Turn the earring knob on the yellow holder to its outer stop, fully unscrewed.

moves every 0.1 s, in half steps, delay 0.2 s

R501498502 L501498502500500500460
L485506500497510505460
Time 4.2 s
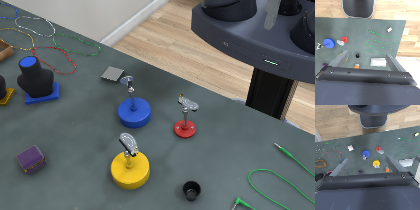C548 R506551407500600500578500437110e511506484 L553574350500600500578500437110e622506387

L461516497493524511460
L436530497492532515500
L413540496490534516460
R503500501 L400548496488534516460
L396550495486534517461
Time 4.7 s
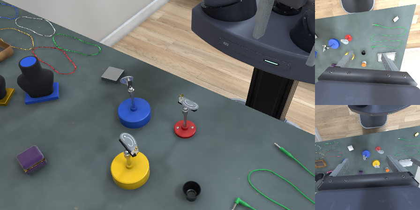C548 R506551407500600500578500437110e511506484 L541580349491599496563503422069e616507383

L398552496486534515500
L401552498486534515500
L403554497484534516500
L403558493481534514500
L405564492481534514500
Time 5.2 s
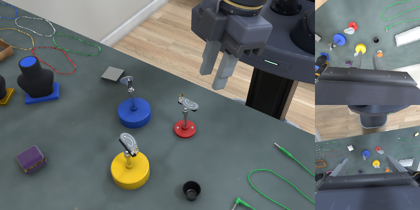C548 R506551407500600500578500437110e511506484 L513594348476596489535498407030e599512376

L412566492481534514500
L426564492479532513500
L446554490479532513500
L468534493484524509500
L491514497491510505500
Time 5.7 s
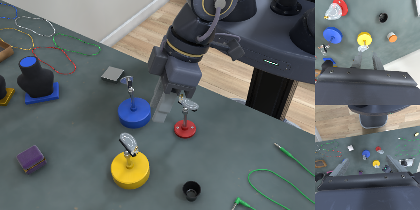C548 R506551407500600500578500437110e511506484 L492611345461590482506484402030e583521371

hold
L503498501
hold
hold
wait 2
L504498501
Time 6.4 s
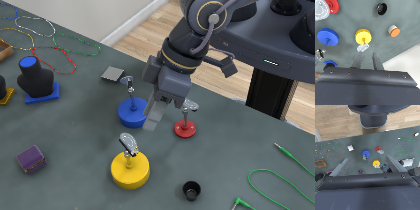C548 R506551407500600500578500437110e511506484 L490613345458589481502480402030e581522371

hold
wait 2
L500498500483540493500
L500498500464578484500
L502500499454594481500
L503498501454594481500
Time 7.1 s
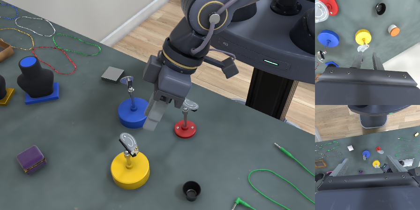C548 R506551407500600500578500437110e511506484 L490613344458589481482472406030e583523368

L503498501455594478500
L503498501455594478500
L501498502456592480500
L503498501454594481500
L503500501457592482500
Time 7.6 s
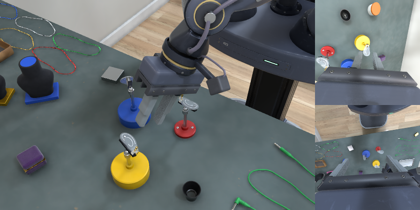C548 R506551407500600500578500437110e511506484 L490613344458589481415455472030e586527361

L500500500457590482500
L496510499466570486500
L491522497474548491500
L486536494479536494500
L485544492481532493500
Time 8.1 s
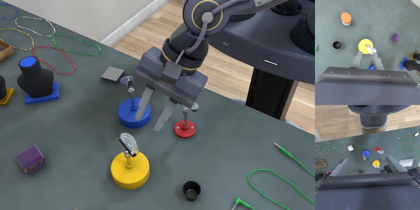C548 R506551407500600500578500437110e511506484 L490615344458589481419473552030e586531356

L486538494481532493500
L490528495481532493500
L496514499489520497500
L500504500496506499500
hold
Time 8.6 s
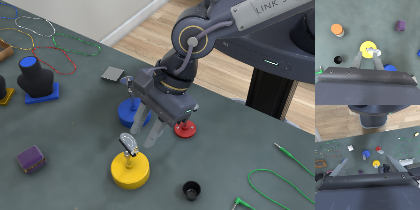C548 R506551407500600500578500437110e511506484 L486624342457588479438488577030e581537354

hold
hold
hold
L501496502
hold
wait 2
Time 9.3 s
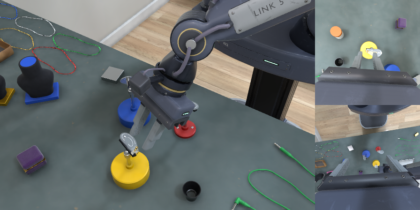C548 R506551407500600500578500437110e511506484 L486624342457588478438489578030e581537355

L498510501501500504494
L493518498502502506500
L493518498
L495512497
L497508499498500501494
L499504498
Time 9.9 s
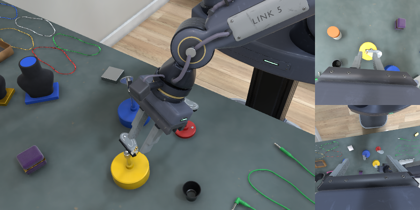C548 R506551407500600500578500437110e511506484 L484628342455587479439487578024e579539353

L500500500500500500495
hold
hold
L503500501500500500496
hold
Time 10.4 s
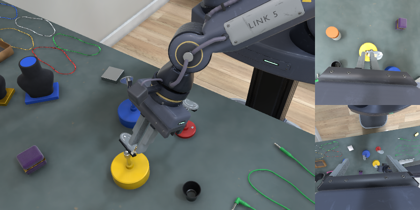C548 R506551407500600500578500437110e511506484 L484629341455587479439487578013e579540353

L503498501500500500497
hold
L501498502
hold
L501498502503492503497
L501498502520460510500
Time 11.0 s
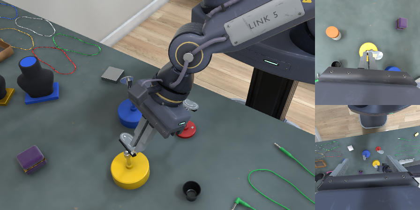C548 R506551407500600500578500437110e511506484 L484629341455587479439487578004e579540353

L501498502540424519500
L501498502550406524504
L501498502551402524500
L503498501551402524500e490490516
L503498501551404524500
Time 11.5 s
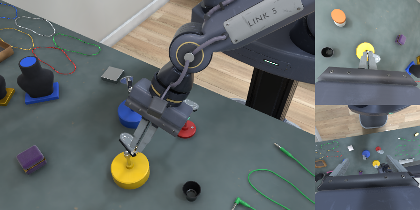C548 R506551407500600500578500437110e511506484 L484629341454586479412461527004e577536358

L503498501551404524500
L503498501551402524500
L503500501551404524500
L503500501551402524500
L503500503551402524500
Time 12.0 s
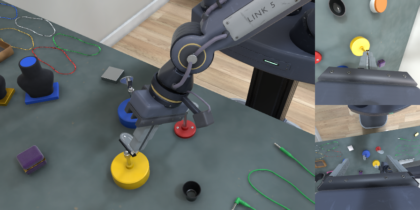C548 R506551407500600500578500437110e511506484 L484629341454586479443453433004e574533363

L503500503551402522500
L503500503553402523500
L503500503553404523500
L503500503551404524500
L503500503551404522500
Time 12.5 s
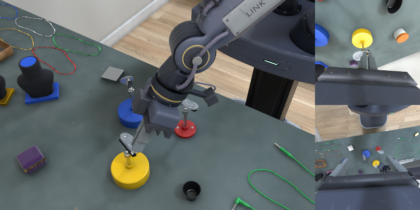C548 R506551407500600500578500437110e511506484 L484629341454586479532493405004e570529371

L503500503551402524500
L504500505551404524500
L502500506551406524500
L502500506553404523500
L501500504551406524500
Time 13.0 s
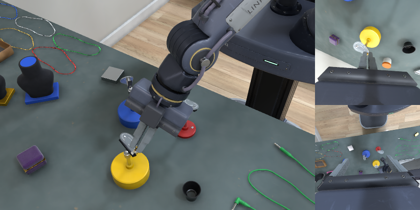C548 R506551407500600500578500437110e511506484 L484629341454586478588540474004e565528380

L501500504551404524500
L501500504551404524500
L501500504551402524500
L501500504551404524500
L501500504547412523500
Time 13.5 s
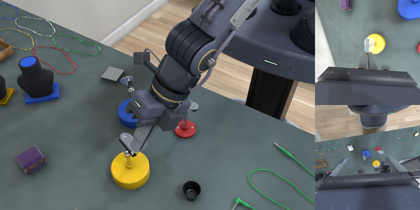C548 R506551407500600500578500437110e511506484 L484629341455586479556546568004e561528388

L501500504531444513500
L501500504512478505500
hold
hold
L501500504500502500510
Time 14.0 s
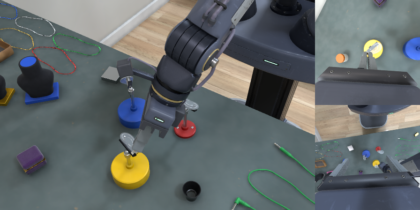C548 R506551407500600500578500437110e511506484 L484629341455586478506527596004e558528392

L501500504500502500509
hold
hold
hold
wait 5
L502498499497508499500
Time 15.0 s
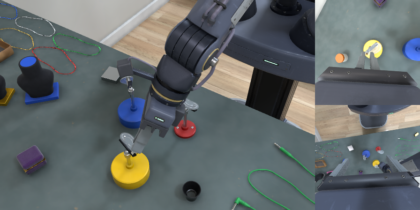C548 R506551407500600500578500437110e511506484 L484629342455586479507527596013e558528392

L502498499478542490500
L502498499459576482500
L502498499451592478500
L502498499449596476500
L502498499449596476500
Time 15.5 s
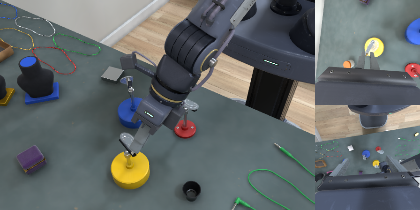C548 R506551407500600500578500437110e511506484 L484629342455587479553545572013e560528387

L503498501450596476500
L503496501450598476500
L503498501449598476500
L502500499449598478500e520506462
L503500501451594478500
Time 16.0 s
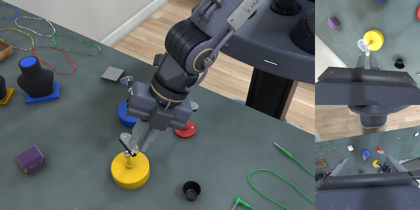C548 R506551407500600500578500437110e511506484 L484629341455587479589541478013e565528380

L502498499449596476500
L501496502449596476500
L503498501449598476500
L503498501449596476500
L502498499451594478500
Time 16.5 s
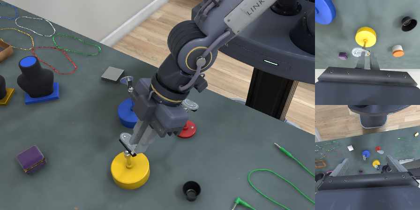C548 R506551407500600500578500437110e511506484 L484629342455587479535496406013e569529372

L502498499450596476500
L502500499449596476500
L501500502449594478500
L501500504449598476500
L503498501449598476500
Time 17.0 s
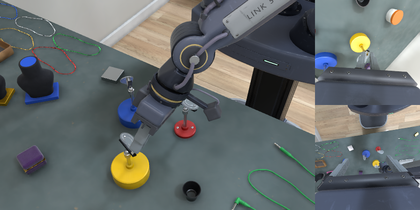C548 R506551407500600500578500437110e511506484 L484629341455587479448455428013e573532364

L502498499449596476500
L503498501449596476500
L501498502451596478500
L503498501449598476500
L502498499449598476500
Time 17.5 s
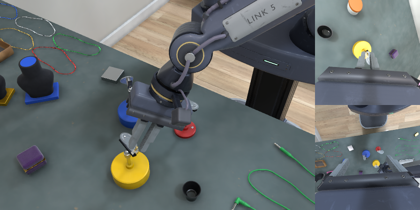C548 R506551407500600500578500437110e511506484 L484629342455587479411459521013e577537357

L501500502454590479500
L502500499471556486500
L501498502488522495500
hold
L503498501500500500496
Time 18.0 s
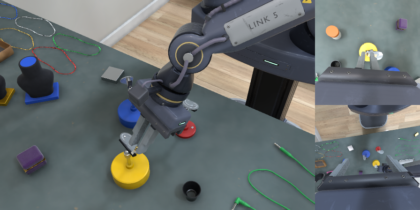C548 R506551407500600500578500437110e511506484 L484629341455587479439487579013e579540353

hold
L503498501501498502496
hold
L501498502500500500497
hold
L501498502500500500497
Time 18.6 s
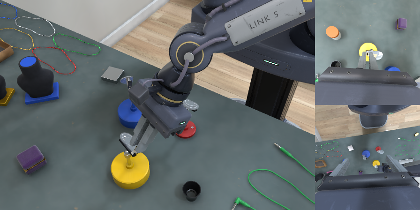C548 R506551407500600500578500437110e511506484 L484629341454587479439487578004e579540353

hold
L501498502503494503500
L501498502520460510504e498500501
L501498502540424519500
L501498502550406524500
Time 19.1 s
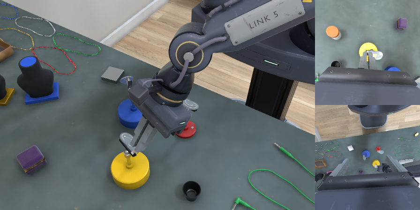C548 R506551407500600500578500437110e511506484 L484629341454587479435484574004e579539354

L501498502551406524500
L501498502551404524500
L501498502549404522500
L501500502551404522500
L503500501551404524500
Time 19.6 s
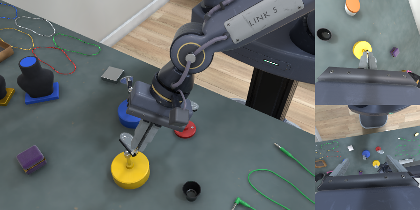C548 R506551407500600500578500437110e511506484 L484629341454587479414451486004e576535359

L503500501551402524500
L503500501551402524500
L503500501551404524500
L503500501551402524500
L503500501551406522500
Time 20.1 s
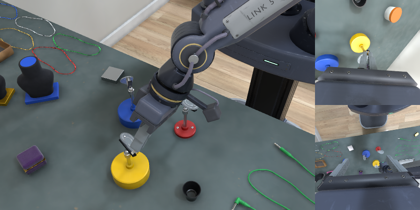C548 R506551407500600500578500437110e511506484 L484629341454586479476465409004e572531366

L503500501551404524500
L503500503551402524500
L501500504551402524500
L501500504551404522500
L501500504553404523500
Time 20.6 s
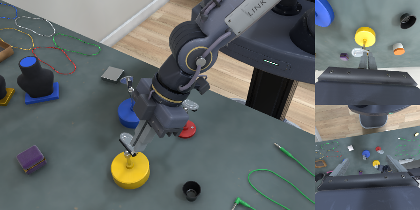C548 R506551407500600500578500437110e511506484 L484629341454586479562514423004e568528374

L501500504551406524500
L501500504550406524500
L501500504551402524500
L501500504553404523500
L501500504551404524500
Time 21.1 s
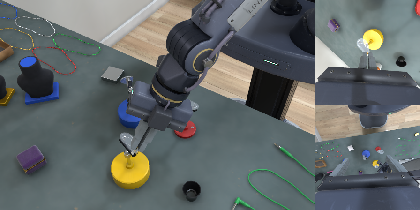C548 R506551407500600500578500437110e511506484 L484629341454586478586549514004e564527382

L501500504551404524500
L501500504551404524500
L501500502549408522500
L501500502529444514500
hold
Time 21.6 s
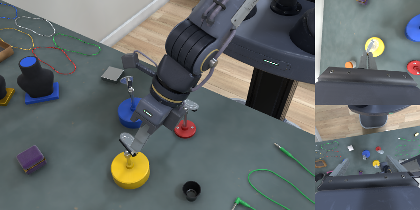C548 R506551407500600500578500437110e511506484 L484629341454586479524535590004e559528390

hold
L501500502500500500500
hold
hold
L501500502500502500510
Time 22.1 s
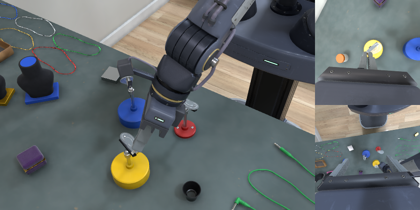C548 R506551407500600500578500437110e511506484 L484629341454586478507528596004e559528391

L501500502500502500509
hold
L503498501500500500500
L503498501497506499500
L502498499478540490500
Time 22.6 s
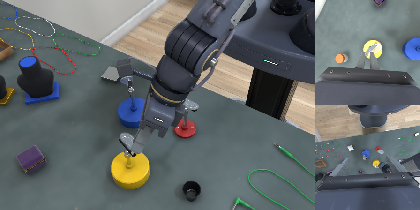C548 R506551407500600500578500437110e511506484 L484629342455587479508527596013e558528391

L502498499459576482500
L502498499451594478500
L502498499449596476500
L502498499449598476500
L503498501449598476500
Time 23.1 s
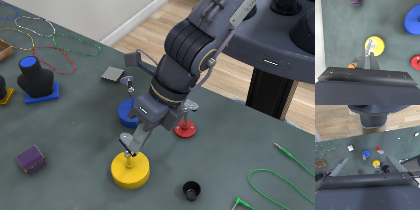C548 R506551407500600500578500437110e511506484 L484629341455587479566549557013e561528386

L503498501449598476500
L503498501450596476500
L503498501451594478500e520506462
L502498499449598476500
L502498499449596476500
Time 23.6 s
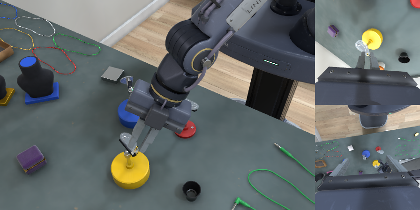C548 R506551407500600500578500437110e511506484 L484629342455587479585534459013e566528377

L501498502449596476500
L503498501451596478500
L503498501451596478500
L502498499449598476500
L503500501449596476500
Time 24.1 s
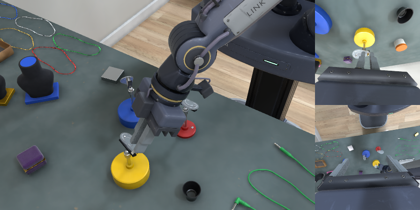C548 R506551407500600500578500437110e511506484 L484629341454587479518486403013e571530369

L503500501449594478500
L503500501449596476500
L501498502449596476500
L500498500449596476500
L503498501449596476500
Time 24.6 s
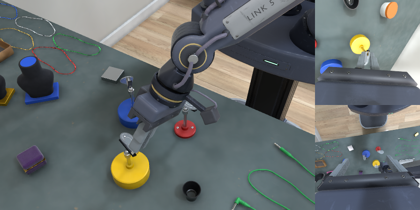C548 R506551407500600500578500437110e511506484 L484629341455587479434451443013e575534362

L503498501451596478500
L503498501449598476500
L502498499449596476500
L501500502449598476500
L501500502454592479500
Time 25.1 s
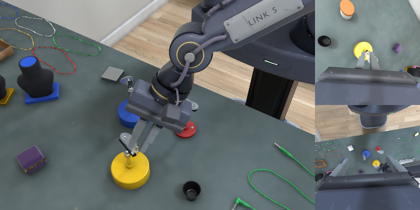C548 R506551407500600500578500437110e511506484 L484629341455587479415466540013e578538355

L502498499469558487500
hold
hold
L503498501500500500496
hold
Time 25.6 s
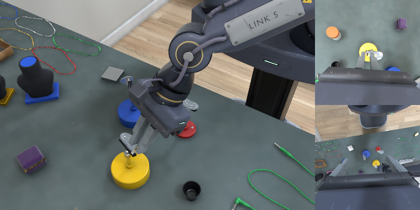C548 R506551407500600500578500437110e511506484 L484629341455587479439487578013e579540353

L503500501500500500496
hold
L501498502500500500497
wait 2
L501498502500500500497
hold
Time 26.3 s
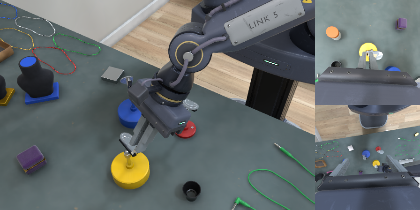C548 R506551407500600500578500437110e511506484 L484629341455587479439487578004e579540353

hold
L501498502505494503504
L501498502523460512500
L501498502540424519500
L501500502549406522500e490488516
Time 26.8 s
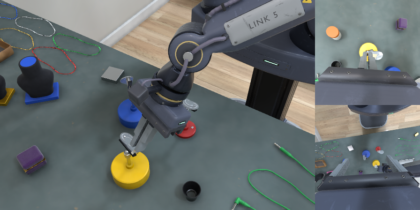C548 R506551407500600500578500437110e511506484 L484629341455587479435484575004e579539353

L501500502551402524500
L501500502551404524500
L501500502551402524500
L501500502551404524500
L501500502551402524500
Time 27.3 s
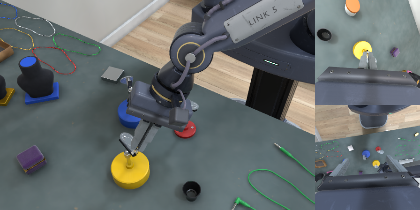C548 R506551407500600500578500437110e511506484 L484629341454587479414451486004e576535359

L501500502551404522500
L501500502549406522500
L501500502550404524500
L501500502551404524500
L501500502551404524500
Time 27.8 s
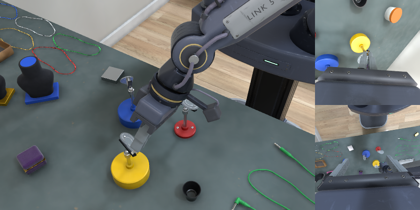C548 R506551407500600500578500437110e511506484 L484629341455587479476465409004e572531367

L501500502551404524500
L501500502551406524500
L501500502551404524500
L501500502551404522500
L501500504551404524500
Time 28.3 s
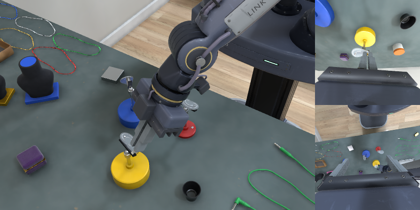C548 R506551407500600500578500437110e511506484 L484629341454586479562514423004e568529374

L501500504550404524500
L501500504551404524500
L501500504551404524500e487500519
L501500502551402524500
L501500502551404524500
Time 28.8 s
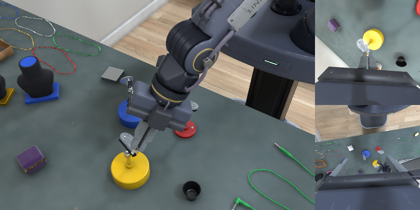C548 R506551407500600500578500437110e511506484 L484629341454586479586549513004e564527382

L501500502551406524500
L501500502551404524500
L501500502546410521500
L501500502529444514500
hold
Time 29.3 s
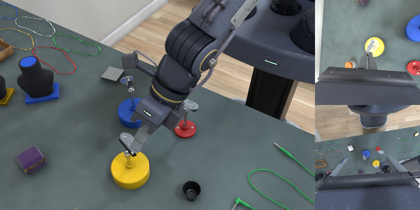C548 R506551407500600500578500437110e511506484 L484629341455587479525535590004e559528389

hold
hold
L501500502500500500510
L501500502500500500508
hold
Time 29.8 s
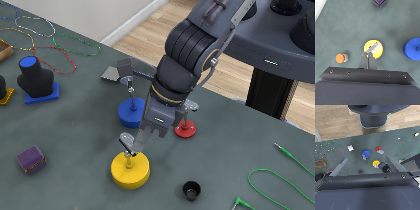C548 R506551407500600500578500437110e511506484 L484629341455587479507527596004e559528390

hold
hold
hold
L504498501488522495500
L504498501468560485500
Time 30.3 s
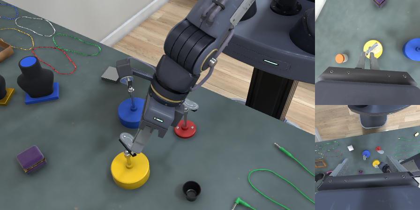C548 R506551407500600500578500437110e511506484 L483629341455587479507527596012e559528390

L502498499454588479500
L500498500449598476500
L502498499449598476500
L503498501449598476500
L503498501451594478500
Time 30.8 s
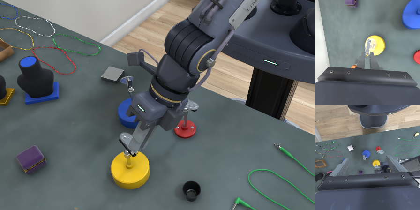C548 R506551407500600500578500437110e511506484 L484629341455587479573550547012e562528384

L503498501449598476500
L502498499449596476500
L503498501451594478500
L503498501450596476500
L502498499449596476500
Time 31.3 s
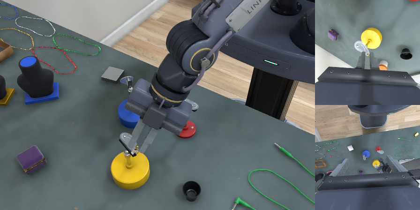C548 R506551407500600500578500437110e511506484 L484629341455587479581531451012e567528376

L500498500449596478500
L503498501449598476500
L503498501449598476500
L503500501449596476500
L503500501449598476500
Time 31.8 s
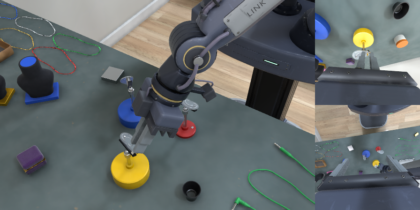C548 R506551407500600500578500437110e511506484 L484629341454587479510481402012e571530368

L501500502449598476500
L502498499449596476500
L503498501449596476500
L503498501449596476500
L501498502449596478500
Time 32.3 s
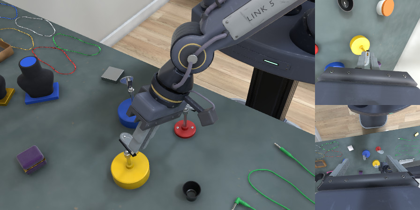C548 R506551407500600500578500437110e511506484 L484629341455587479428451452012e575534361

L500498500449598478500
L503500501449598476500
L503498501449596476500e511524474
L503498501449596476500
L502498499460576481500
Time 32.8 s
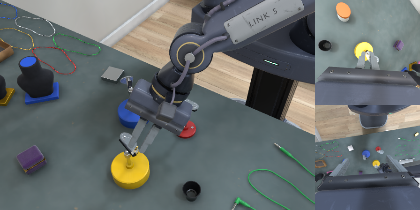C548 R506551407500600500578500437110e511506484 L484629342455587479419469549012e578539354

L500498500481538491500
hold
hold
L503500501500498500497
hold
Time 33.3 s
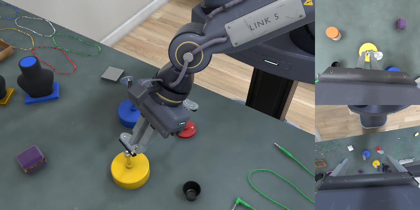C548 R506551407500600500578500437110e511506484 L484629341454587479439487578012e579541352

L503498501500500500497
L501498502500500500497
L501498502500500500497
hold
L503498501500500500497
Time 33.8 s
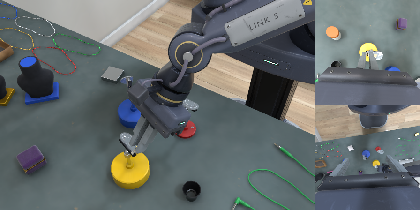C548 R506551407500600500578500437110e511506484 L484629341455587479439487578004e579541352

hold
L503498501511478507500
L503498501532440515505
L503498501546414521500
L503498501549406522500
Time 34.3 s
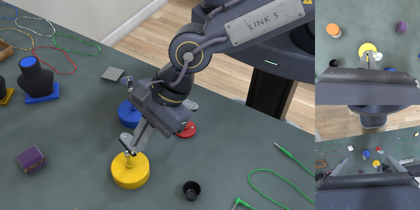C548 R506551407500600500578500437110e511506484 L484629341454587479425476562004e579540353

L503498501551402524500
L501498502551404524500
L501498502551402524500
L501498502551404522500
L501498502550406524500
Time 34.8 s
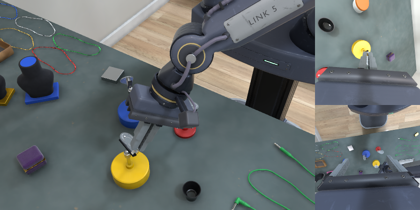C548 R506551407500600500578500437110e511506484 L484629341455587479421450466004e576535359

L501498502550404524500
L501498502551404524500
L501498502551402524500
L501498502551404524500
L501498502551404524500
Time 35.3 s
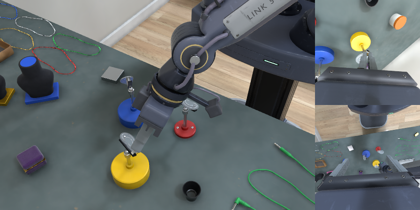C548 R506551407500600500578500437110e511506484 L484629341455587479495474404004e572531367

L501498502551404524500
L501498502550404524500
L501498502551402524500
L501500502551404524500
L501500502550406524500
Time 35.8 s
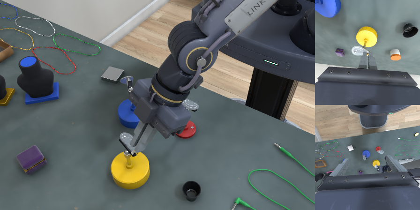C548 R506551407500600500578500437110e511506484 L484629341455587479575524438004e568528375

L501500502550404524500e486498523
L501500504551406522500
L501500502551404524500
L503500501550404524500
L503500501550404524500
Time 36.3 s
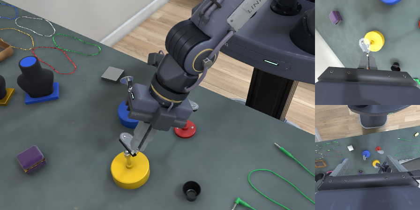C548 R506551407500600500578500437110e511506484 L484629341455587479580550534005e564528382

L503500501551402524500
L503500501551404524505
L503500501540426519500
L503500501519464509500
hold
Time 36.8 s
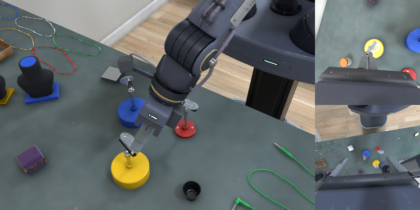C548 R506551407500600500578500437110e511506484 L483629341454586479511529595005e560528389

hold
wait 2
L503500503500500500510
L503500503500500500508
hold
hold
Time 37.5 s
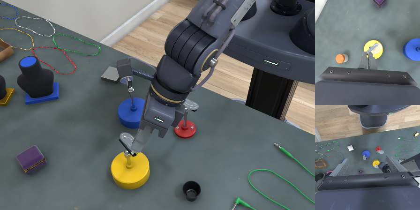C548 R506551407500600500578500437110e511506484 L483629341454586479507528596005e559528390

L504492501500500500517
L509482503
L519460509
L534432514
L539412517
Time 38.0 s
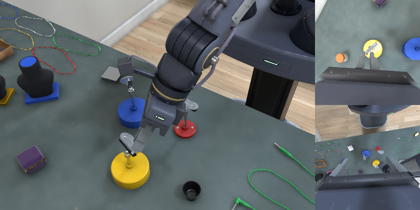C548 R506551407500600500578500437110e511506484 L485627342454586479507527596012e562525391

L536408516
L527430512
L514466506
L504492501
hold
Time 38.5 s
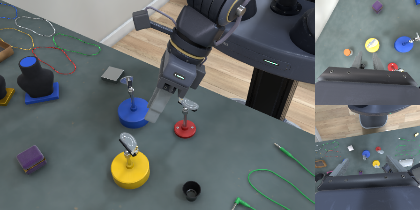C548 R506551407500600500578500437110e511506484 L493607346454586479507527596030e573515399

hold
L503498501
hold
hold
hold
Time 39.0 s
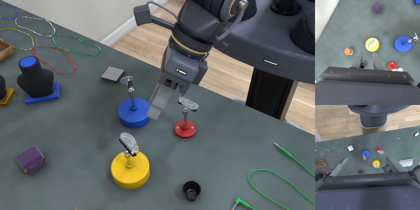C548 R506551407500600500578500437110e511506484 L493607346454586479507527596030e573515399

hold
hold
hold
hold
hold
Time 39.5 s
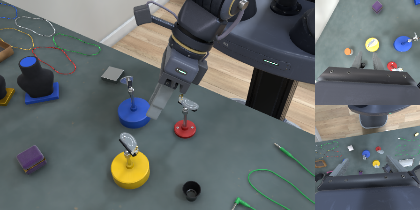C548 R506551407500600500578500437110e511506484 L493607346454586479507527596030e573515399

done
